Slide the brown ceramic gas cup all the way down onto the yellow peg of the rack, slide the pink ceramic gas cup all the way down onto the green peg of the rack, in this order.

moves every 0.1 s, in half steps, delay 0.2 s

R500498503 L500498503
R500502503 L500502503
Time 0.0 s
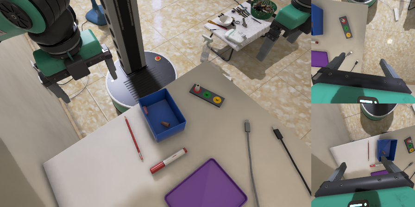C561 R455587311501600501585499553110e371564340 L574595344500600500585500552110e595546436

R500512503e506516498 L500514503e496516495
R500528503e506532498 L500528503e498532497
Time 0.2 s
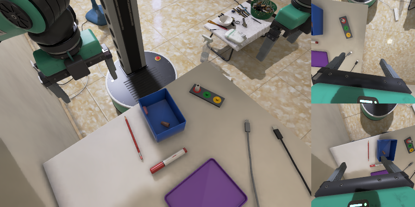C561 R455587311501600501585499553110e371564340 L574595344500600500585500552110e595546435

R500542503e506544498 L500542503e498544497
R501550502e503548500 L501550502e498548497
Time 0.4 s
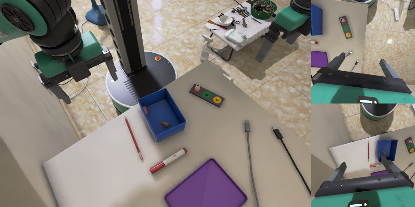C561 R455590311501600501585499553110e371565340 L574597344500600500585500552110e595547435

R500554503e503550500 L500554503e496552498
R500546503e504548499 L500548503e498550497
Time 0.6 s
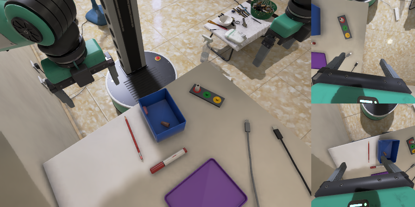C561 R455593311501600501585499553110e371569340 L574601344500600500585500552110e595552435

R500544503e504548499 L500544503e498548497
R501542502e506546498 L500544503e498546497
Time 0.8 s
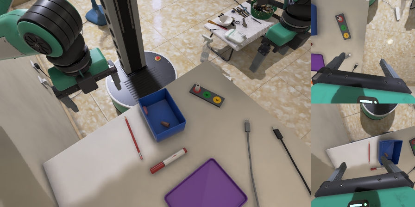C561 R455601311501600501585499553110e371574341 L574608344500600500585500552110e595557435

R501544504e504546499 L500544503e498546497
R500542503e504546499 L500542503e498546497
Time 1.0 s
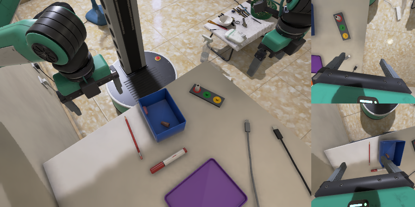C561 R455605311501600501585499553110e371579341 L574613344500600500585500552110e595562435

R500542503e504546499 L500540503e498544497
R501540502e506544498 L500540503e498544497
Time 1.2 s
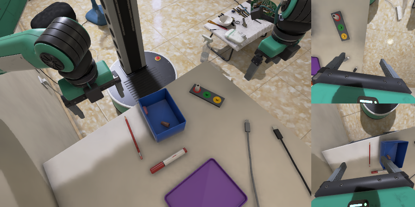C561 R455610311501600501585499553110e371584341 L574618344500600500585500552110e595567435

R501534502e508542497 L501534502e498542497
R500520503e506534495 L502522503e499534496
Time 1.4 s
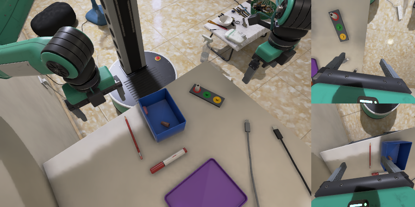C561 R455615311501600501585499553110e371589341 L574622344500600500585500552110e595572435

hold
R500498503 L500498503
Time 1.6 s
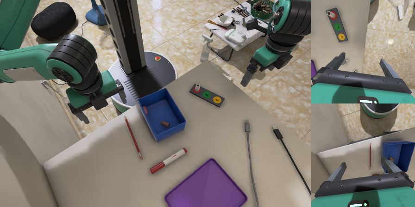C561 R455618311501600501585499553110e371593340 L574626344500600500585500552110e595576435

hold
hold
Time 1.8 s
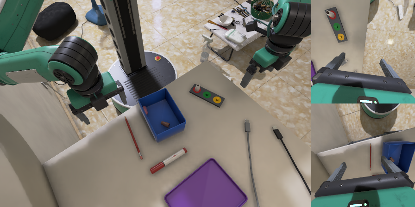C561 R455618311501600501585499553110e371595340 L574626344500600500585500552110e595578435

hold
R502500489e504488495 L477500492500496500460
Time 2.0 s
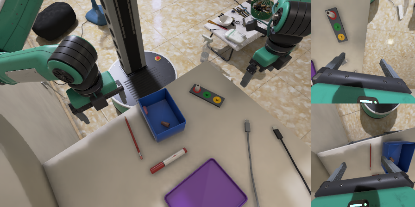C561 R455618311501600501585499553110e371595340 L574626344500600500585500552110e595578435

R501498472e502472489 L449500481500490500460
R499498448e504458482 L416500467500484500460
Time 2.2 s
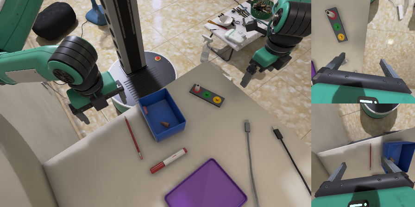C561 R455619311501600501585499553110e372595340 L574626344500600500585500552110e595578435

R501498430e511452477 L395500458500480500460
R502498414e518444474 L384500454500478500466
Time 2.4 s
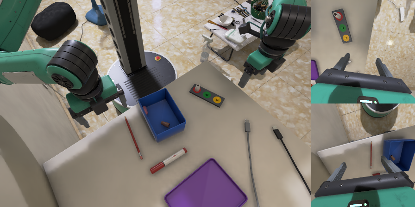C561 R455619307500600501585499553110e371592339 L567626341500600500583500556072e593578432

R501496407e527452475 L381498453499476498500
R501496410e535470480 L384498454497476500500
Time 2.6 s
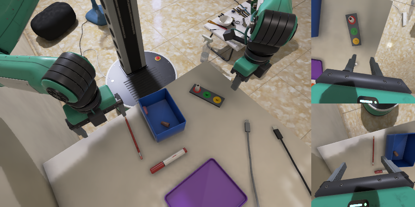C561 R455619299500600501585499553110e372587337 L555626336500600501578500562032e588579426

R504496420e544490482 L383498452498478501500
R503498440e539496486 L384498454498478501500
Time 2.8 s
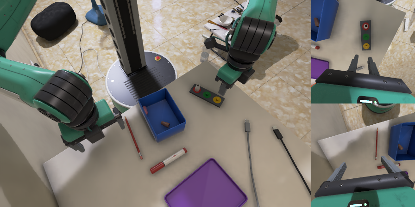C561 R455619288500600501585499553110e374582334 L543627331500600501572499569030e581579419

R503496460 L384498454498478501500
R501496482 L384498454497476500500
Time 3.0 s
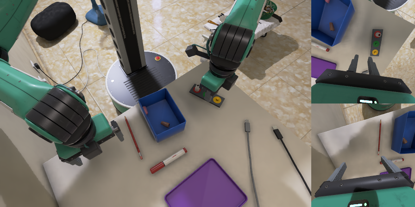C561 R456619280501600501585499553110e378580333 L531627326500600501567500574030e573579413

L385498455499476498500
L397502461500480500500
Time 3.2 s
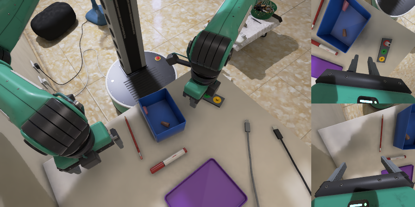C561 R456619277501600501585499553110e381580332 L519627321500600500560500580030e563579406

L418508469498484501500
L451512481
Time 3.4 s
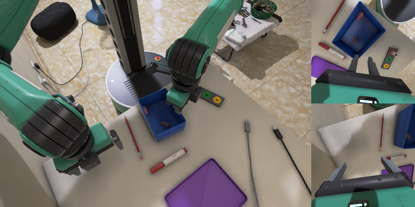C561 R456619276501600501585499553110e381579331 L507627316500600501553499585030e553578401

L481514494497496500500
hold
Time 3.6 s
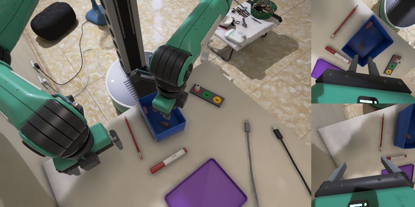C561 R455619276501600501585499553110e381579331 L499628313500600500549500587030e543577397

hold
hold
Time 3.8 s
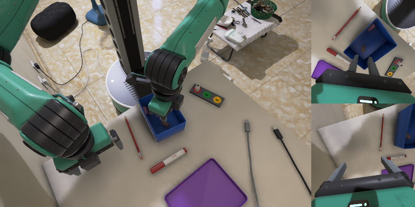C561 R456619276501600501585499553110e381579331 L498630313500600500548500588030e540577396

L500498503
hold
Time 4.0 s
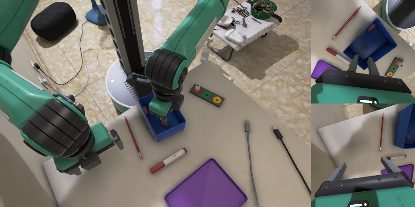C561 R456619276501600501585499553110e381579331 L498630313500600500548500588030e541577397

hold
hold
hold
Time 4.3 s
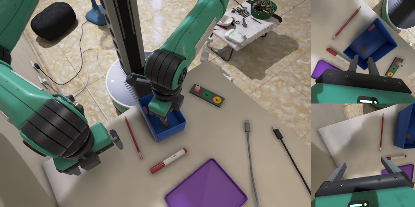C561 R456619276501600501585499553110e381579331 L498630313500600500548500588030e540577396

hold
R502496506 L502496506
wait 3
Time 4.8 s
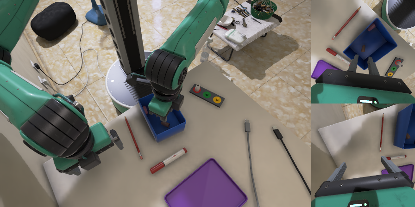C561 R456619276501600501585499553110e381579331 L498630313500600500548500588030e541577397

L498528507500502500500
L496558508
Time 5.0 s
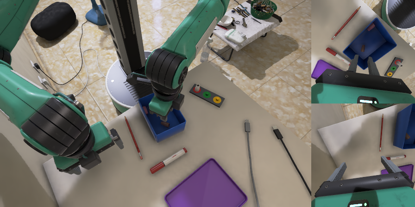C561 R456618277501600501585499553110e381579331 L498630313500600500548500588030e541577397

L496570505501502502500
L500558503500502500500
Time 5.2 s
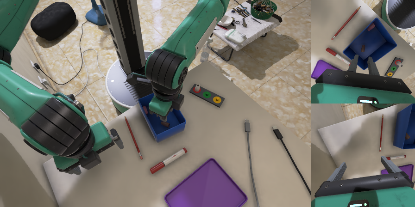C561 R456618277501600501585499553110e381579331 L498631313500600500548500588030e541578397

L501534502
hold
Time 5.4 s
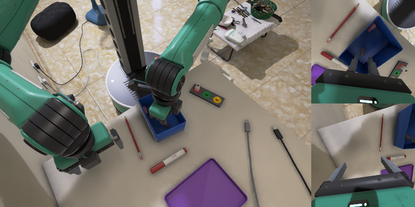C561 R456618277501600501585499553110e381579331 L497637314500600500549500587030e540582397

L501498504500500500500
hold
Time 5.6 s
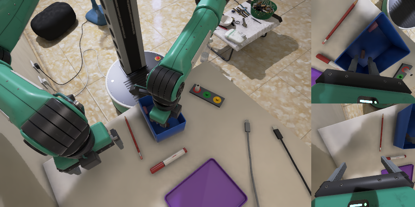C561 R456619277501600501585499553110e381579331 L497643313500600500549500587030e539584398

hold
hold
L500502503
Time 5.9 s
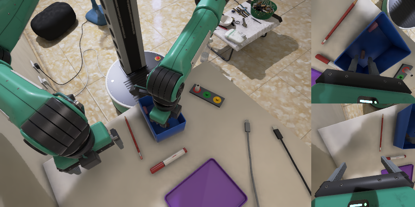C561 R456618277501600501585499553110e381579331 L497644313500600500549500587030e539584398

L500510503
L500522503500498500500
L500530503
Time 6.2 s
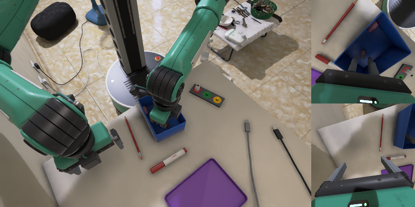C561 R456618277501600501585499553110e381579331 L497644313500600500549500587030e539584398

L500528503
L500520503
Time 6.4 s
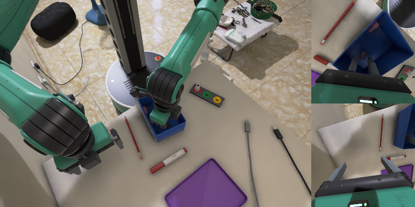C561 R456618277501600501585499553110e381579331 L497646313500600500549500587030e538585398

hold
hold
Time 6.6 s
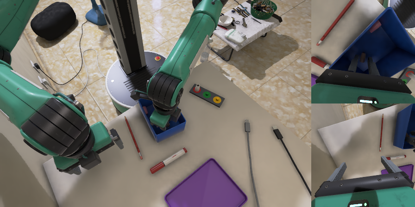C561 R456618277501600501585499553110e381579331 L497649313500600501549499587030e537586398

L502498503
hold
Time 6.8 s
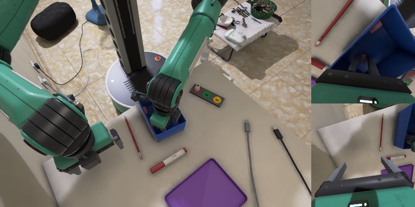C561 R456618277501600501585499553110e381579331 L497651313500600501549500587030e536587398

L501498504500500500470
hold
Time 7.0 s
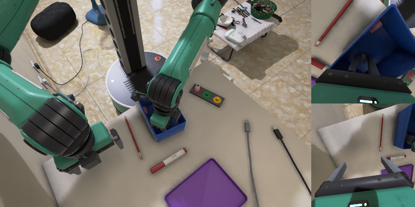C561 R456618277501600501585499553110e381579331 L497651313500600500549500587030e536587398

hold
hold
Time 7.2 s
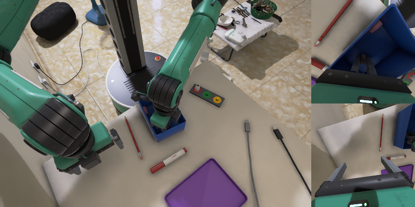C561 R456618277501600501585499553110e381579331 L497651313500600501549500587017e536587398

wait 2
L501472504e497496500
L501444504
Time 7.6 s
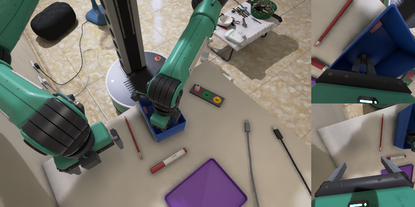C561 R456618277501600501585499553110e381579331 L497651313500600501549499587017e536587398

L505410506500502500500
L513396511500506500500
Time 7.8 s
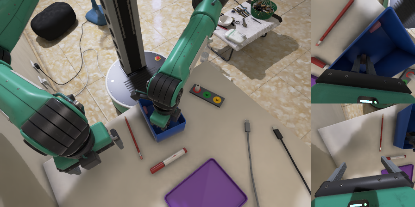C561 R456618277501600501585499553110e381579331 L497650313500600501549499587017e537587398

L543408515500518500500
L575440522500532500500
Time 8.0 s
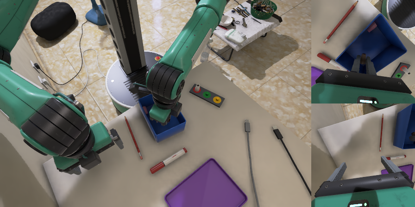C561 R456618277501600501585499553110e381579331 L498638314500600500550500587018e539584398

R502496503 L603470529501542502500
L611494533501546502500
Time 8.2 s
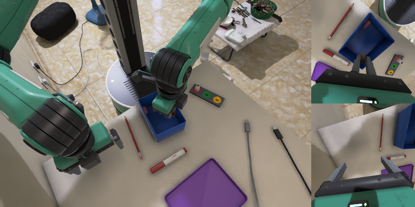C561 R456618277501600501585499553110e381579331 L503630315501600500556500583017e544579398

L600528531502542499500
L578560525502536499500e540534530
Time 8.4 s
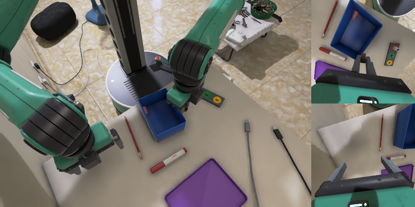C561 R456618277501600501585499553110e381579331 L511628317500600500566500575017e554577401

L553586518502526499500
R498498501 L537596513500518500500
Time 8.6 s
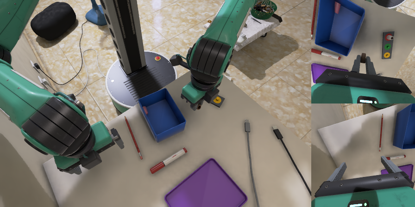C561 R456618277501600501585499553110e381579331 L524632321500600500579500562017e562578405

L522580509499510498500
L512554506499506498500
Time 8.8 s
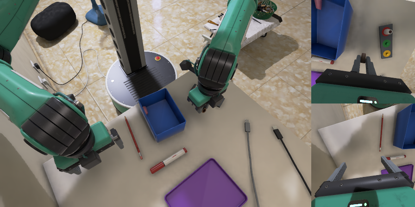C561 R456618277501600501585499553110e381579331 L529641322500600501584499554017e564583408

L505528504
L501514504
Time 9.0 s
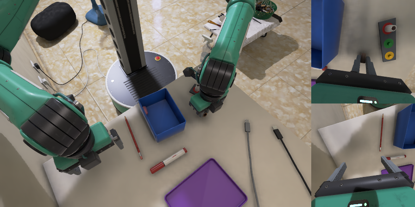C561 R456618277501600501585499553110e381579331 L531649322501600501586499552017e565587409

L499510506
hold
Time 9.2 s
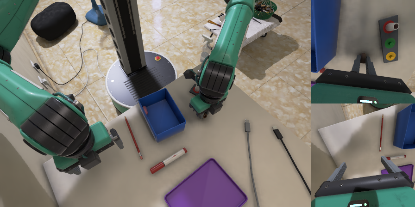C561 R456618277501600501585499553110e381579331 L531651322501600500586499551017e564588410

hold
hold
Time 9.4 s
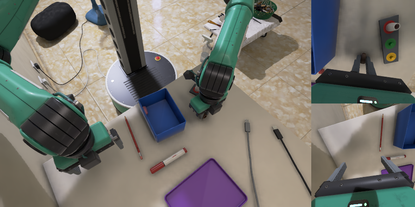C561 R456618277501600501585499553110e381579331 L531652322501600500586499551017e564588410

L500500503497500500510
L501498502492500496500
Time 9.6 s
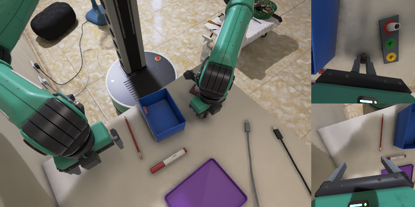C561 R456618277501600501585499553110e381579331 L531652322501600500586499551017e564588410

L501492502478498487500
L502490503459498475500
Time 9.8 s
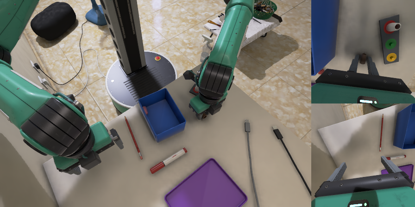C561 R456618277501600501585499553110e381579331 L531652322501600499586499551027e564589410

L501492504445498466500e544510537
L500492503438496463500e535516534
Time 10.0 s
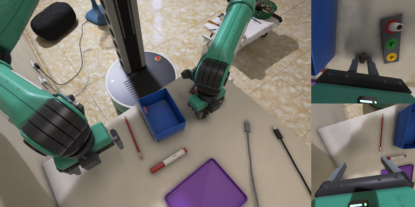C561 R456618277501600501585499553110e381579331 L531652322508599489586499552027e567589412

L497494502445498469500e521518525
L497496502461500477500
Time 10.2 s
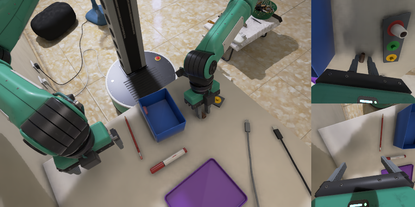C561 R456618277501600501585499553110e381579331 L531651322520593469585499553027e572589416

L500498503479500488500
hold
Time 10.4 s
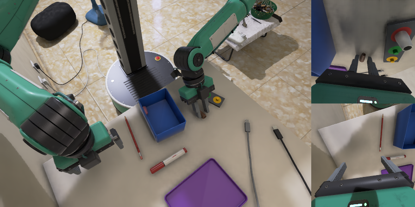C561 R456618277501600501585499553110e381579331 L531651322530583453585500553027e575591419

hold
hold
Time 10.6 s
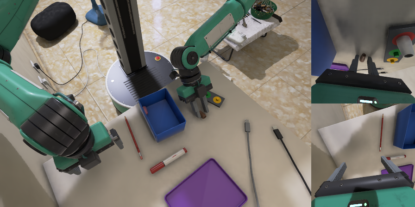C561 R456618277501600501585499553110e381579331 L531651322532579448585500553027e575592419

hold
L500498503499500498473
hold
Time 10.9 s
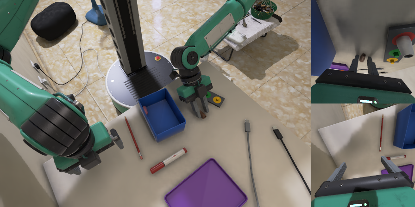C561 R456618277501600501585499553110e381579331 L531651322532579448585501553027e576592420

hold
hold
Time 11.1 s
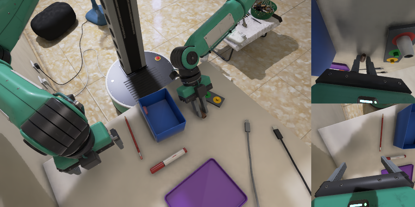C561 R456618277501600501585499553110e381579331 L531651322533579448584500553016e576592420

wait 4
L501500502
hold
hold
L504480502509492506500
L506458505519482513500
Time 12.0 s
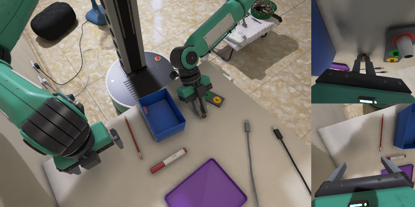C561 R456618277501600501585499553110e381579331 L531650322533578448585500553015e575592420

L511434512532470526500
L514430519543462538500
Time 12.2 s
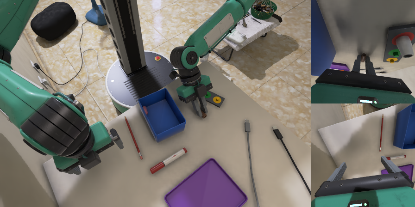C561 R456618277501600501585499553110e381579331 L531650323533580450583500555015e575591419

L521438522546456548500
L521458525543454552500e485496486
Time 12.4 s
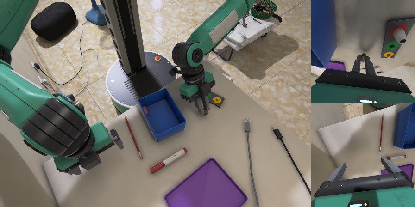C561 R456618277501600501585499553110e381579331 L532645323532585458580500560015e574588417

L525478527539454556500e490514497
L526492528535454558500e495526506
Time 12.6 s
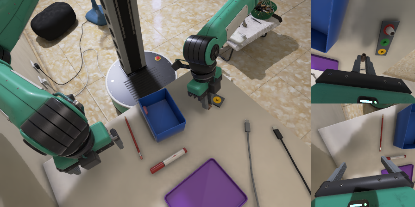C561 R456618277501600501585499553110e381579331 L534637325519596482567501574015e574585415

L527500530529454560500e505532516
L526500528523454562500
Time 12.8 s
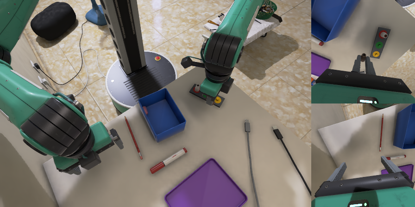C561 R456618277501600501585499553110e381579331 L536634328502600498553501585015e573586415

L526500528517454564500
L525500527513454565500
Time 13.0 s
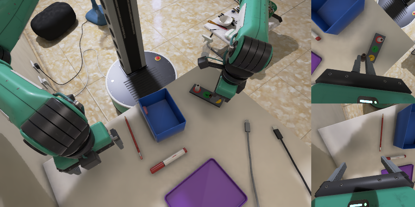C561 R456618277501600501585499553110e381579331 L539634330479598508538501592015e574589417

L523512528507454567500
L521524525503456565500
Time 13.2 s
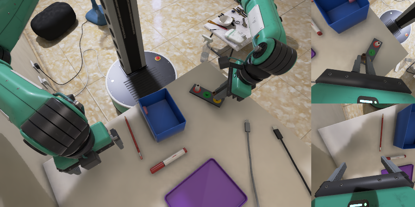C561 R456618277501600501585499553110e381579331 L542634333456589509522501598015e576594421

L517538520497462557500
L512544513496470545500
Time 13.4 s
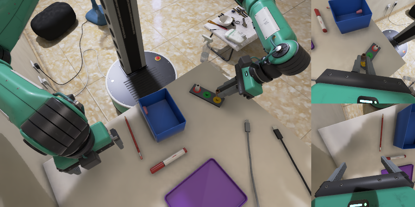C561 R456618277501600501585499553110e381579331 L544635335435576503505500600015e579600427

L505534506497482527500
L501516504
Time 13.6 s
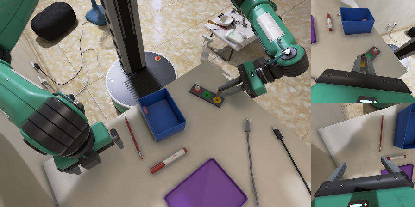C561 R456618277501600501585499553110e381579331 L546639337421561493491500600015e579609435

L498504501498498501500
L500500503
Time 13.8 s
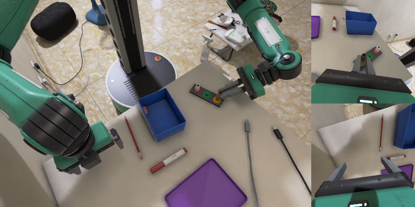C561 R456618277501600501585499553110e381579331 L547643338415551486483499599015e578614438

hold
hold
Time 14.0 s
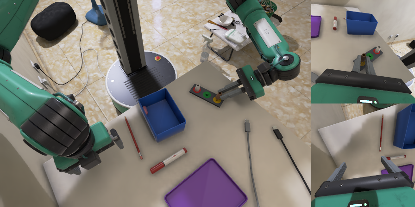C561 R456618277501600501585499553110e381579331 L547644338415551485483500598015e578614439

hold
hold
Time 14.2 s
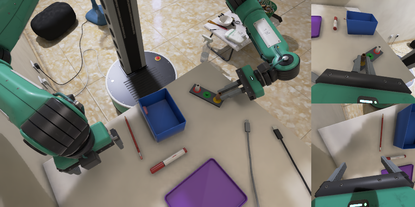C561 R456618277501600501585499553110e381579331 L547644338415550485482500598015e578614439

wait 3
L498496504
hold
L500498503
hold
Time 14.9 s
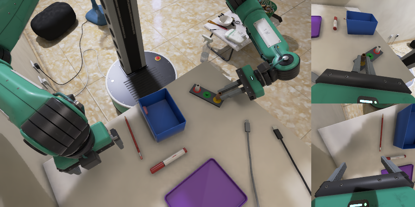C561 R456618277501600501585499553110e381579331 L547644338415551485482500598015e578614439

hold
hold
hold
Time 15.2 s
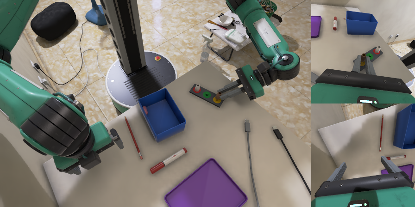C561 R456618277501600501585499553110e381579331 L547644338415551485482500598015e578614439

hold
L501500502499500498500
L503502500500500493500
L504502502501500492500
L502502503
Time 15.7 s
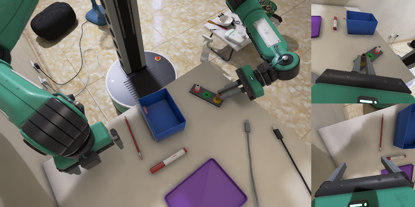C561 R456618277501600501585499553110e381579331 L547644338416551485482500598015e578614439

L500504503
L500506503
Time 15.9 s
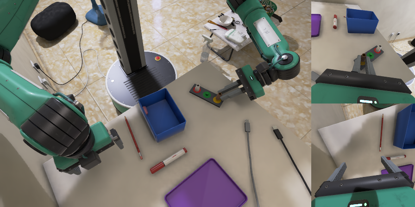C561 R456618277501600501585499553110e381579331 L547644338417554485482500598015e579613439

L500508503
L500510503
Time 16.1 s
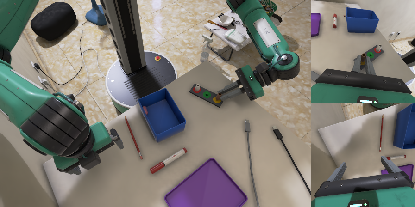C561 R456618277501600501585499553110e381579331 L547645338417554485482500598015e579614439

L500510503
L500508503
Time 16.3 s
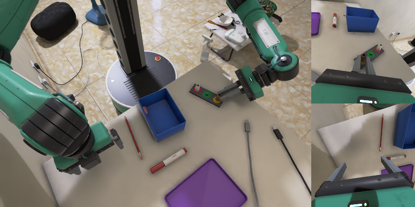C561 R456618277501600501585499553110e381579331 L547646338417554485483500598015e578614439

L500506503
hold
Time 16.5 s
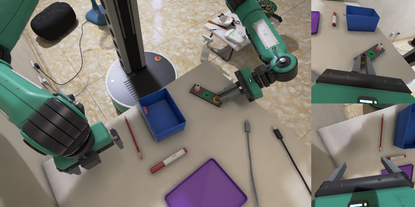C561 R456618277501600501585499553110e381579331 L547647338417554485482500598015e578614438

hold
hold
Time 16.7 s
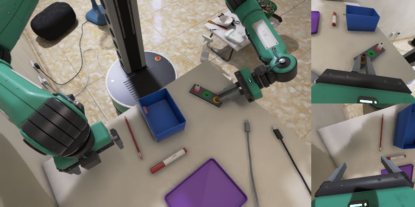C561 R456618277501600501585499553110e381579331 L547648338417554485483500598015e578614438

L501500502500500500511
L501498502
hold
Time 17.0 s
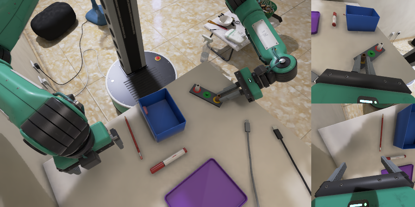C561 R456618277501600501585499553110e381579331 L547648338417554485483500598015e578614438

L500496503
hold
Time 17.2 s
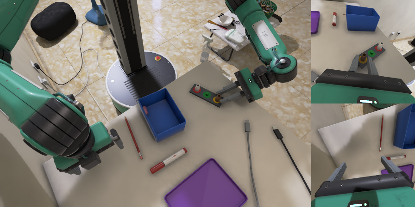C561 R456618277501600501585499553110e381579331 L547648337417554485483500598026e578614438

hold
hold
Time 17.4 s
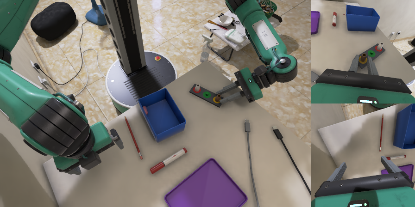C561 R456618277501600501585499553110e381579331 L547648337417554485483500598026e578614438

hold
L508486504
L514472505500498497500
L508452504503486488500
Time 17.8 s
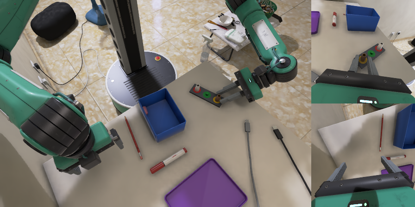C561 R456618277501600501585499553110e381579331 L547648337417554485483500598026e578614438

L495440504508474474500
L477432502514460462500e536480528
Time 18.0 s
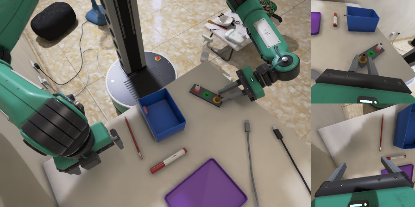C561 R456618277501600501585499553110e381579331 L549645338417554485482500598026e579613439

L457432499521448457500
L429448495527436463500
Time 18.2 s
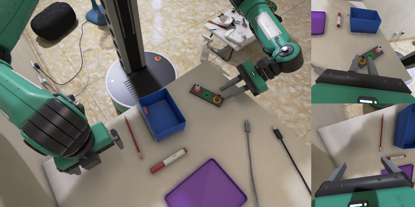C561 R456618277501600501585499553110e381579331 L548640338424562479473499596026e583612443

L408466490531426468500
L392482488534420475500e461482430
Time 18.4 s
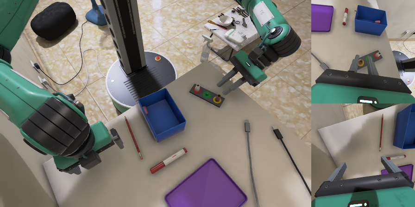C561 R456618277501600501585499553110e381579331 L544633338439575472456498590026e587609445

L383486486535414484500e434488407
L379490487537412490500e411490396
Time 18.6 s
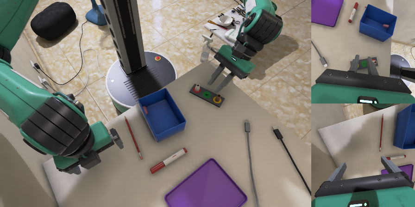C561 R456618277501600501585499553110e381579331 L538630337453582468440496580026e587606441

L379488487539412496500e393488395
L380490489540410503500
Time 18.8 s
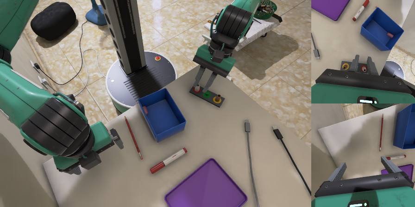C561 R456618277501600501585499553110e381579331 L523628335473591468415493552026e580605432

L383492489539412509500
L397500491533422511500e398486436
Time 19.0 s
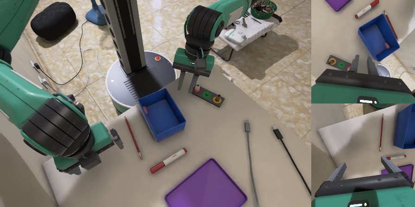C561 R456618277501600501585499553110e381579331 L514627334482594472405491529026e569603421

L415510493527434513500e426486457
L450534497514458509500
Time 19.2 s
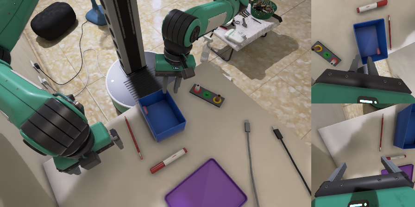C561 R456618277501600501585499553110e381579331 L498626332488598484402486488026e557603413

L480554500505482504500
R502496503 L498564504501496502500
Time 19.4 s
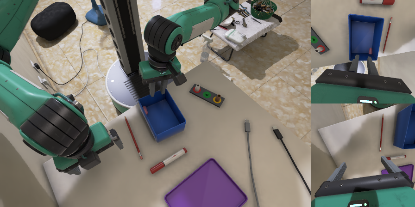C561 R456618277501600501585499553110e381579331 L489627331488599491408485463026e549601408

L500562503
L501548502
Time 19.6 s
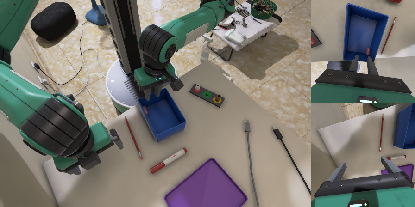C561 R456618277501600501585499553110e381579331 L486631331487599493412485456026e547603408

L500530503
L500512503
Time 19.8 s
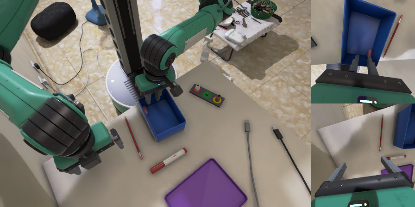C561 R456618277501600501585499553110e381579331 L486640331486599493412485455026e546606409

hold
L502498503
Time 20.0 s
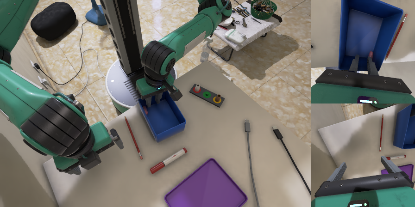C561 R456618277501600501585499553110e381579331 L486643331486599493412485455026e546607410

hold
hold
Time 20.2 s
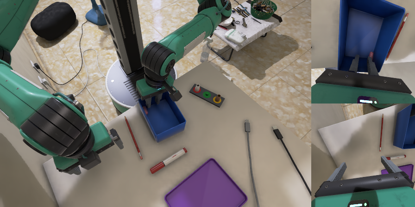C561 R456618277501600501585499553110e381579331 L486644331486599493412485455026e546607410

hold
L484504499500502500500
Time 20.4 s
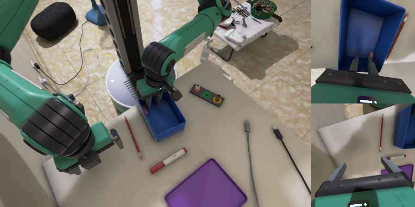C561 R456618277501600501585499553110e381579331 L486644331486599493412485455026e546607410

L472510496
L476516498500502500500
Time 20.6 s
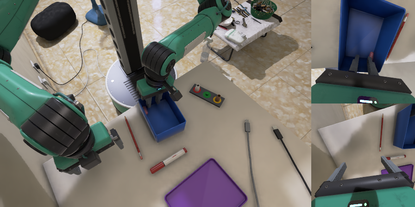C561 R456618277501600501585499553110e381579331 L486644331486599493412485455026e546607410

L490518500
L502514503
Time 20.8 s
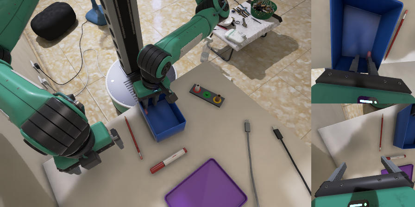C561 R456618277501600501585499553110e381579331 L482646330486599493411485456026e544607409

L508508507
L515504511500500500497
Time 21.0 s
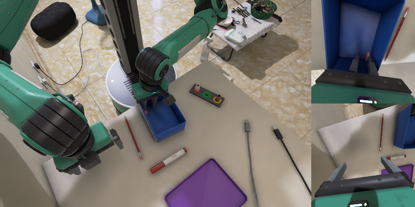C561 R456618277501600501585499553110e381579331 L482648330486599493411485456026e543608409

L521504512
L524504512
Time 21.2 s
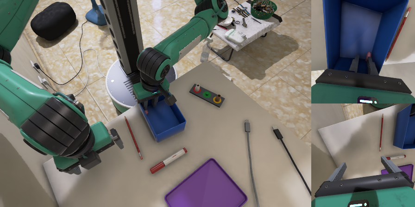C561 R456618277501600501585499553110e381579331 L482648331486599493411484457026e543608410

L524504512
L520498510
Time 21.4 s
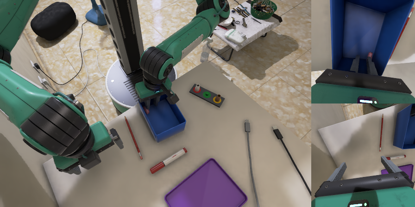C561 R456618277501600501585499553110e381579331 L484648331486599493411484457023e545609411

L512488506
L497480500
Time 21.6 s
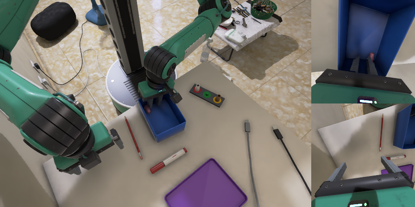C561 R456618277501600501585499553110e381579331 L486649332486599494411484457023e547610412

L488480494
L480488483
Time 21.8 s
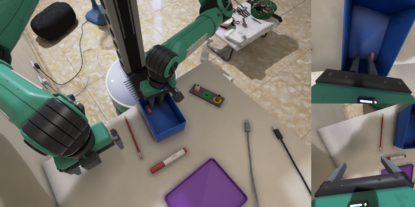C561 R456618277501600501585499553110e381579331 L488648333486599494411485456023e548609412

L476494478
L484498485
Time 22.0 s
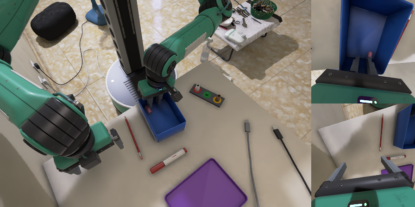C561 R456618277501600501585499553110e381579331 L486646332486599494411485456023e547608411

hold
L501498502
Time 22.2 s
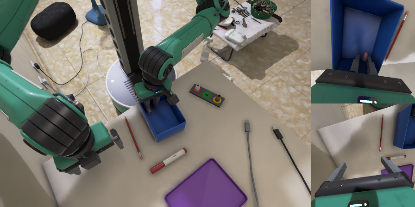C561 R456618277501600501585499553110e381579331 L483646329486599494411485456023e544607409

hold
hold
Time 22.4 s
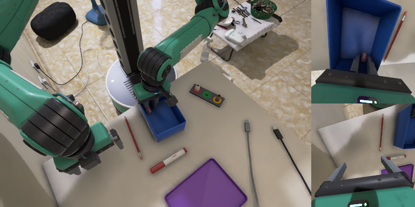C561 R456618277501600501585499553110e381579331 L483646329486599494411485456023e543606409

hold
L499498496498502501496
L498502491
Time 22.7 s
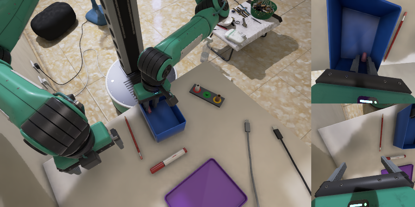C561 R456618277501600501585499553110e381579331 L483646328486599494411485456023e543606409

L497512490
L498520494
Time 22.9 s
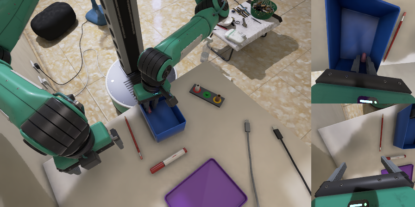C561 R456618277501600501585499553110e381579331 L483646328486599493411484457019e543606408

L500520497
L501516502
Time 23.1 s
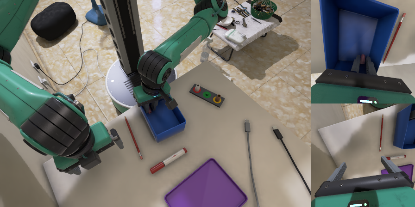C561 R456618277501600501585499553110e381579331 L483647327486599493411484457019e542606408

hold
hold
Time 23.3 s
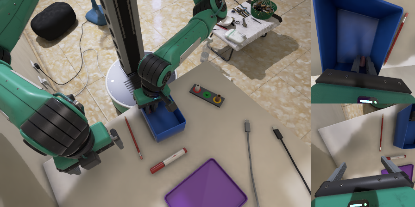C561 R456618277501600501585499553110e381579331 L483650326486599493411484457019e541606408

L501498502
hold
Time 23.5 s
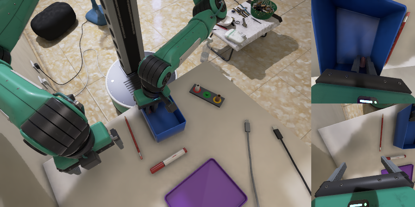C561 R456618277501600501585499553110e381579331 L482651326486599493411484457019e541607408

L501498502500500500481
hold
hold
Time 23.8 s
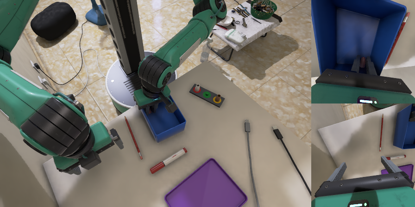C561 R456618277501600501585499553110e381579331 L483651326486599493411484457019e541607408

hold
hold
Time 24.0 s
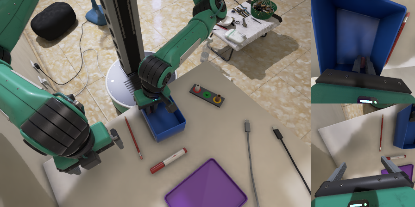C561 R456618277501600501585499553110e381579331 L483651326486599493411484457015e541607408

hold
L501472502e496494495
L504440502e500482490
L510406503500494500500
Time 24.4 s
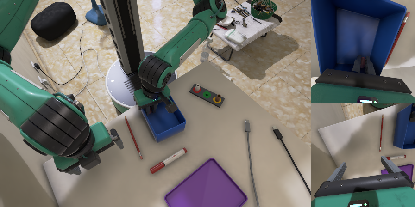C561 R456618277501600501585499553110e381579331 L483651326486599493411484457015e541607408

L522390503500484500500
L556412506500462500500
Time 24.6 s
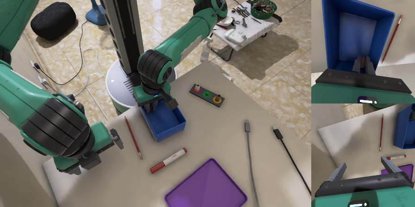C561 R456618277501600501585499553110e381579331 L483643326486599493411484457015e541606407

L592446507500440500500
L620478508500424500500e555514531
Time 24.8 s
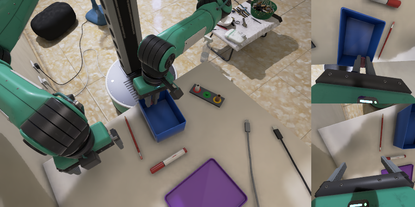C561 R456618277501600501585499553110e381579331 L486632326486599492415484450015e543601406

L628494508500418500500e552522537
L616518509500420500500
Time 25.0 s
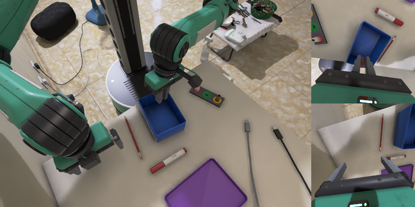C561 R456618277501600501585499553110e381579331 L497627326489599489429484431015e549600408

L596542506500430500500
L565576504500444500500
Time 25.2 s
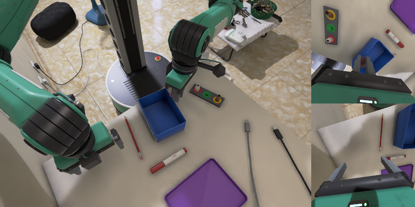C561 R456618277501600501585499553110e381579331 L507627327491599486447484417015e555603412

L538600504499458498500
L518592504499474498500
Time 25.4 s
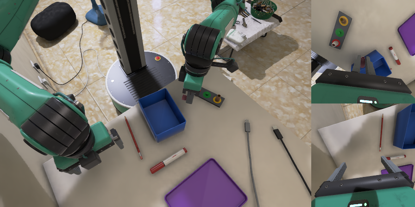C561 R456618277501600501585499553110e381579331 L520633327495599485475484404015e559606416

L510564503499486498500
L504534502
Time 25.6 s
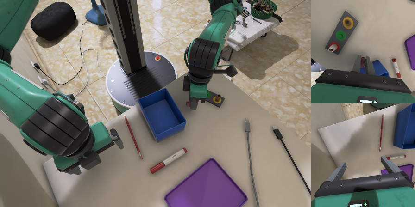C561 R456618277501600501585499553110e381579331 L522645327498599484489484402015e559611419

L501518504
hold
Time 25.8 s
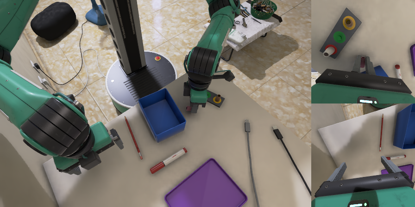C561 R456618277501600501585499553110e381579331 L523650327499599484492484402015e558614421

L500500503
L501498502
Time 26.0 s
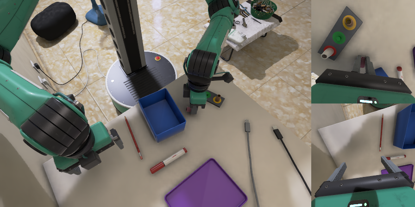C561 R456618277501600501585499553110e381579331 L523652327499599484492484402015e558615421

hold
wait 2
L500498503500500500512
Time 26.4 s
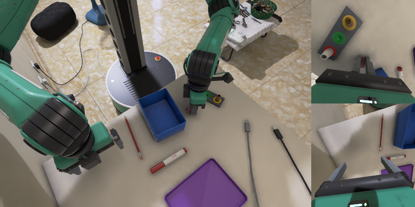C561 R456618277501600501585499553110e381579331 L523652327499599484492484402015e558615422

L500498503500500503500
L497496502503500515500
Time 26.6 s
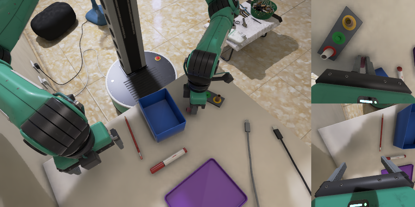C561 R456618277501600501585499553110e381579331 L523652327499599484492484402015e558615422

L497494502509500528500
L494494505514500542500
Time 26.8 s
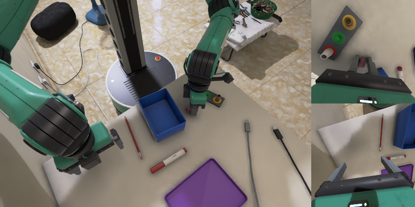C561 R456618277501600501585499553110e381579331 L523652327497599484492484402027e558615422

L491496504516500553500
L490496503518502559500
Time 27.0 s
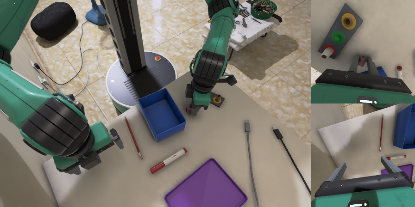C561 R456618277501600501585499553110e381579331 L523651327486598488494487401027e558615422

L490496503515504558500
L492498503512504546500
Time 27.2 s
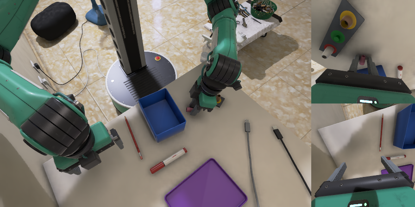C561 R456618277501600501585499553110e381579331 L522651327466594495496493400027e557615421

L494500505508502534500
L495498504504502519500
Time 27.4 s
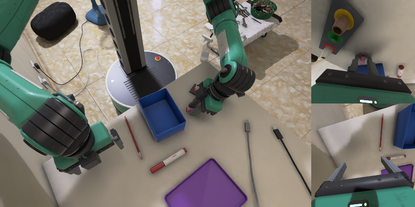C561 R456618277501600501585499553110e381579331 L521651327452588499495497400027e555615420

hold
hold
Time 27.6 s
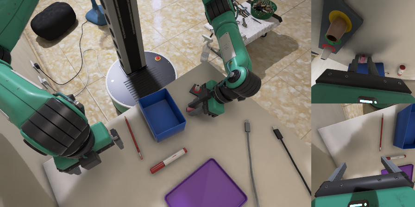C561 R456618277501600501585499553110e381579331 L520651327439579503495500400027e554615419

L502498503
hold
hold
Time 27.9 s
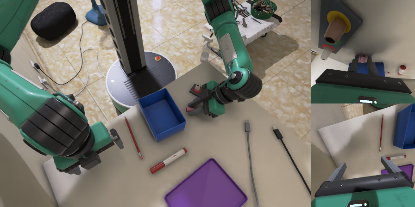C561 R456618277501600501585499553110e381579331 L520651327438579504494500400027e554615419

hold
hold
L500498503500500500473
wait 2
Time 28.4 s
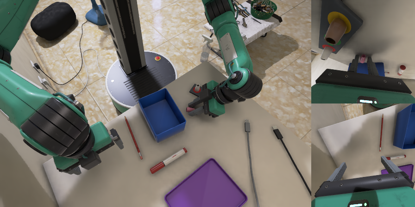C561 R456618277501600501585499553110e381579331 L520651327439579504494500400027e554615419

hold
hold
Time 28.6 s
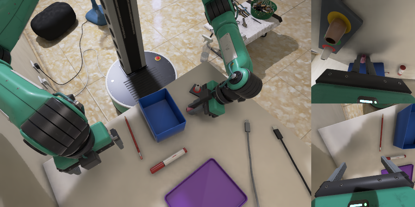C561 R456618277501600501585499553110e381579331 L520651327438579504494500400017e554615419

hold
L504478505498510491500e495486486
L506456508497522480500
L508436511493540463500
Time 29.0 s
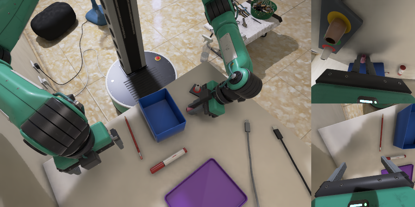C561 R456618277501600501585499553110e381579331 L520651327439579504494500400017e554615419

L513430515488554449500e522430466
L519434519480560445500e547418476
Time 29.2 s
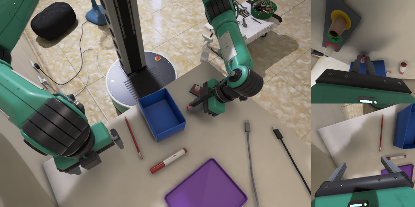C561 R456618277501600501585499553110e381579331 L520649328442581506490500401017e554612417

L523450521477562448500e554428493
L525472524470562453500
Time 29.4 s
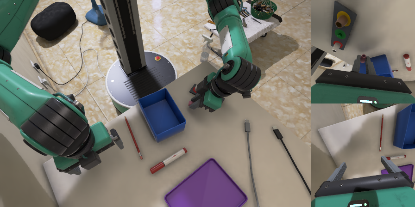C561 R456618277501600501585499553110e381579331 L522640329462592512469499405017e556606414

L525490524465562456500
L526498525460562460500
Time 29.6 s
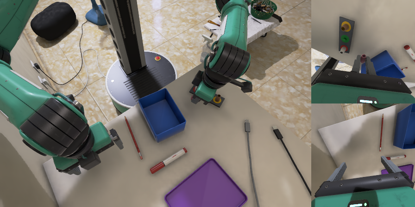C561 R456618277501600501585499553110e381579331 L524635331483598510448499414017e563598413

L526498525456562463500
L523498525450562470500
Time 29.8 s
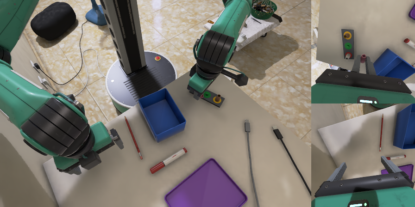C561 R456618277501600501585499553110e381579331 L527634333500600499430499428017e568596416

L523498525448562476500
L525500524445564483500
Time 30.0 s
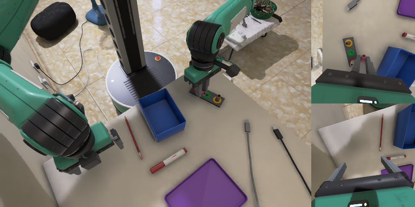C561 R456618277501600501585499553110e381579331 L529634335512598482416500446017e575596422

L525502524443564490500
L524514522440562497500
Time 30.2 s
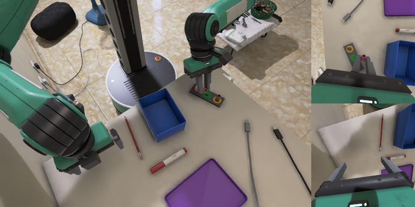C561 R456618277501600501585499553110e381579331 L532634338514591461406500466017e584597430

L520528520442560503500e545540638
L515538517450554507500
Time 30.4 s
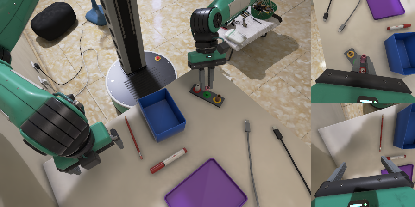C561 R456618277501600501585499553110e381579331 L534634340506580441401500489017e592599443

L511540512460542507500
L509530506475524506500
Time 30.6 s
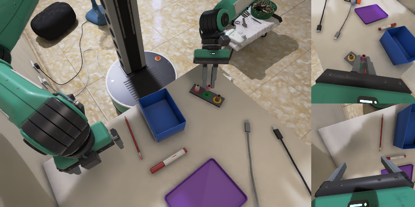C561 R456618277501600501585499553110e381579331 L536637342491567426401500511017e597603457

L504516502
hold
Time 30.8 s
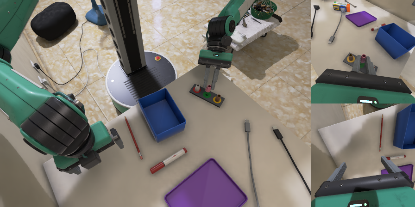C561 R456618277501600501585499553110e381579331 L537641343477555419404500527017e599605466

hold
L500498503500500500500
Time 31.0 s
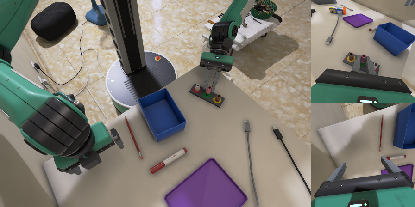C561 R456618277501600501585499553110e381579331 L538643343473551418405500531017e599605469

hold
hold
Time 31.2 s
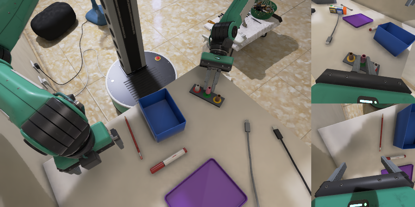C561 R456618277501600501585499553110e381579331 L538643343473551418405500531017e599606469

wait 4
L500500500
L498504501499500498500
R500498503 L498506501
L500506503
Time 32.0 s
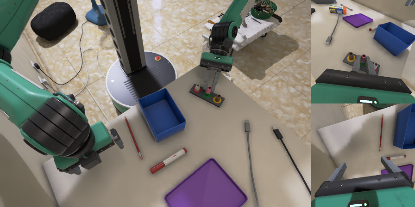C561 R456618277501600501585499553110e381579331 L538644343473551418405500531017e599606469

L501506502
L500508503
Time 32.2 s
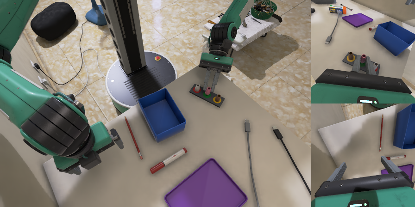C561 R456618277501600501585499553110e381579331 L538644343474551418405501531017e599606469

L500510503
L500510503
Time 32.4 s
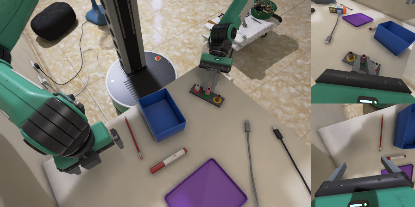C561 R456618277501600501585499553110e381579331 L538645343474551418405501531017e599607469

L500508503
L500508503
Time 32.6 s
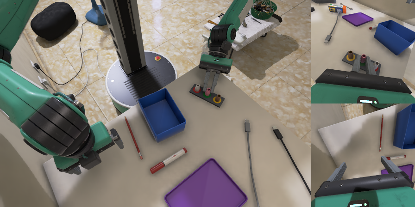C561 R456618277501600501585499553110e381579331 L538646343474551418405501531017e598607469

L501506502
hold
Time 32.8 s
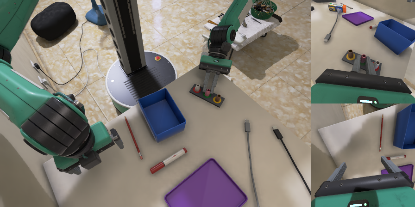C561 R456618277501600501585499553110e381579331 L538647343474551418405501531017e598608469

L501502502502500499500
hold
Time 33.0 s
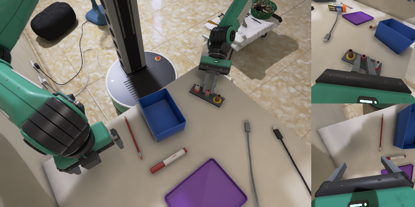C561 R456618277501600501585499553110e381579331 L538648343474550418405501531017e598608469

hold
L500500503500500500510
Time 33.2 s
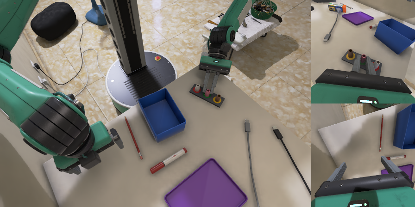C561 R456618277501600501585499553110e381579331 L538648343474550418405501531017e598608469

hold
L501498502
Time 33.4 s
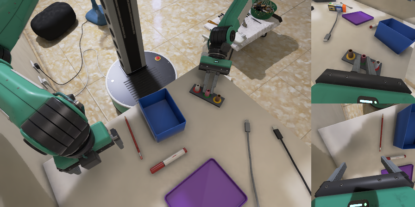C561 R456618277501600501585499553110e381579331 L538648343474551418405501531017e598608469

L501496502
hold
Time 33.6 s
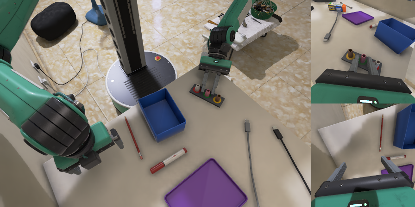C561 R456618277501600501585499553110e381579331 L538648343474551418405501531027e598608469

hold
hold
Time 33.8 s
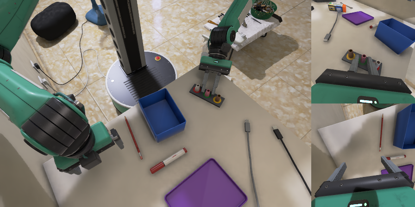C561 R456618277501600501585499553110e381579331 L538648343474551418405501531027e598608469

L500498503
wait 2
L502488509
L505476516502500499500
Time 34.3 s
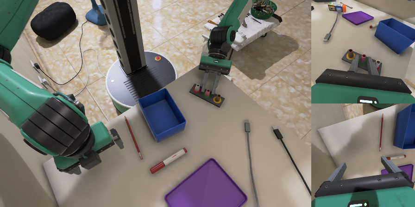C561 R456618277501600501585499553110e381579331 L538648343474551418405501531027e598608469

L507454522508500497500e526454498
L507434527518500494500
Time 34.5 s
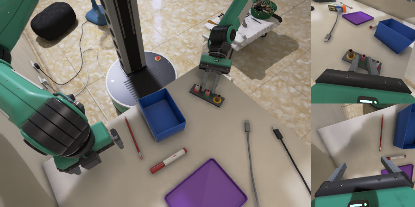C561 R456618277501600501585499553110e381579331 L538647344474551418405501531027e598608469

L509416526530500490500
L507410522541500488500
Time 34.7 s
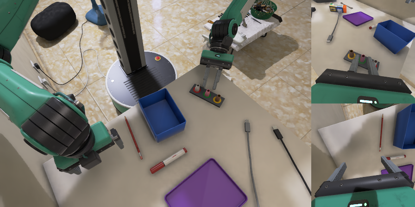C561 R456618277501600501585499553110e381579331 L538643346474553419405501531027e600604470

L504420519538500487500
L502442516528500491500
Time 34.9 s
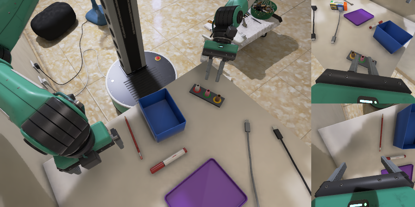C561 R456618277501600501585499553110e381579331 L540633349477564427405501531027e604595468

L500468510516500495500
hold
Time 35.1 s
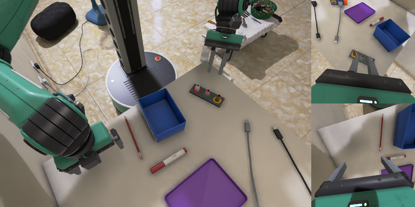C561 R456618277501600501585499553110e381579331 L540625350480574436405502531027e606586462

hold
hold
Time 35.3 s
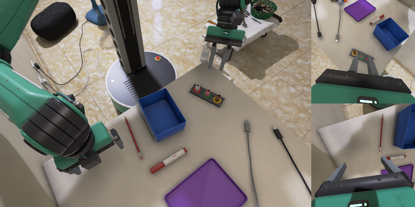C561 R456618277501600501585499553110e381579331 L540623351481577439405502531027e607582460

hold
hold
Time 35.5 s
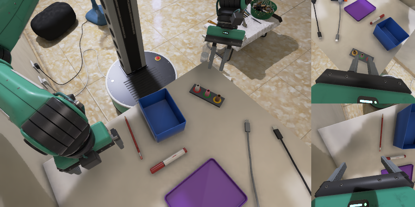C561 R456618277501600501585499553110e381579331 L540623351481577439405502531027e606582460

hold
hold
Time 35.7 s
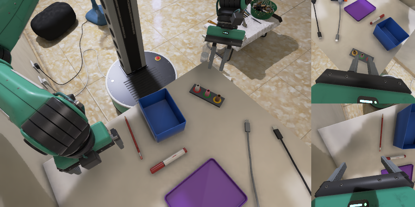C561 R456618277501600501585499553110e381579331 L540623351481577439405502531027e606582460

hold
hold
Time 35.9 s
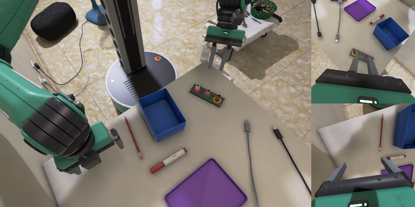C561 R456618277501600501585499553110e381579331 L540623351481577439405502531027e606582460

hold
hold
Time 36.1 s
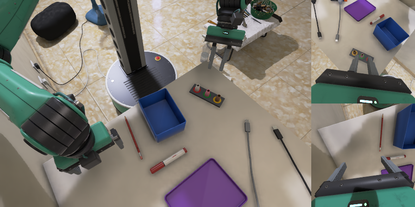C561 R456618277501600501585499553110e381579331 L540623351481577439405502531027e606582460

done
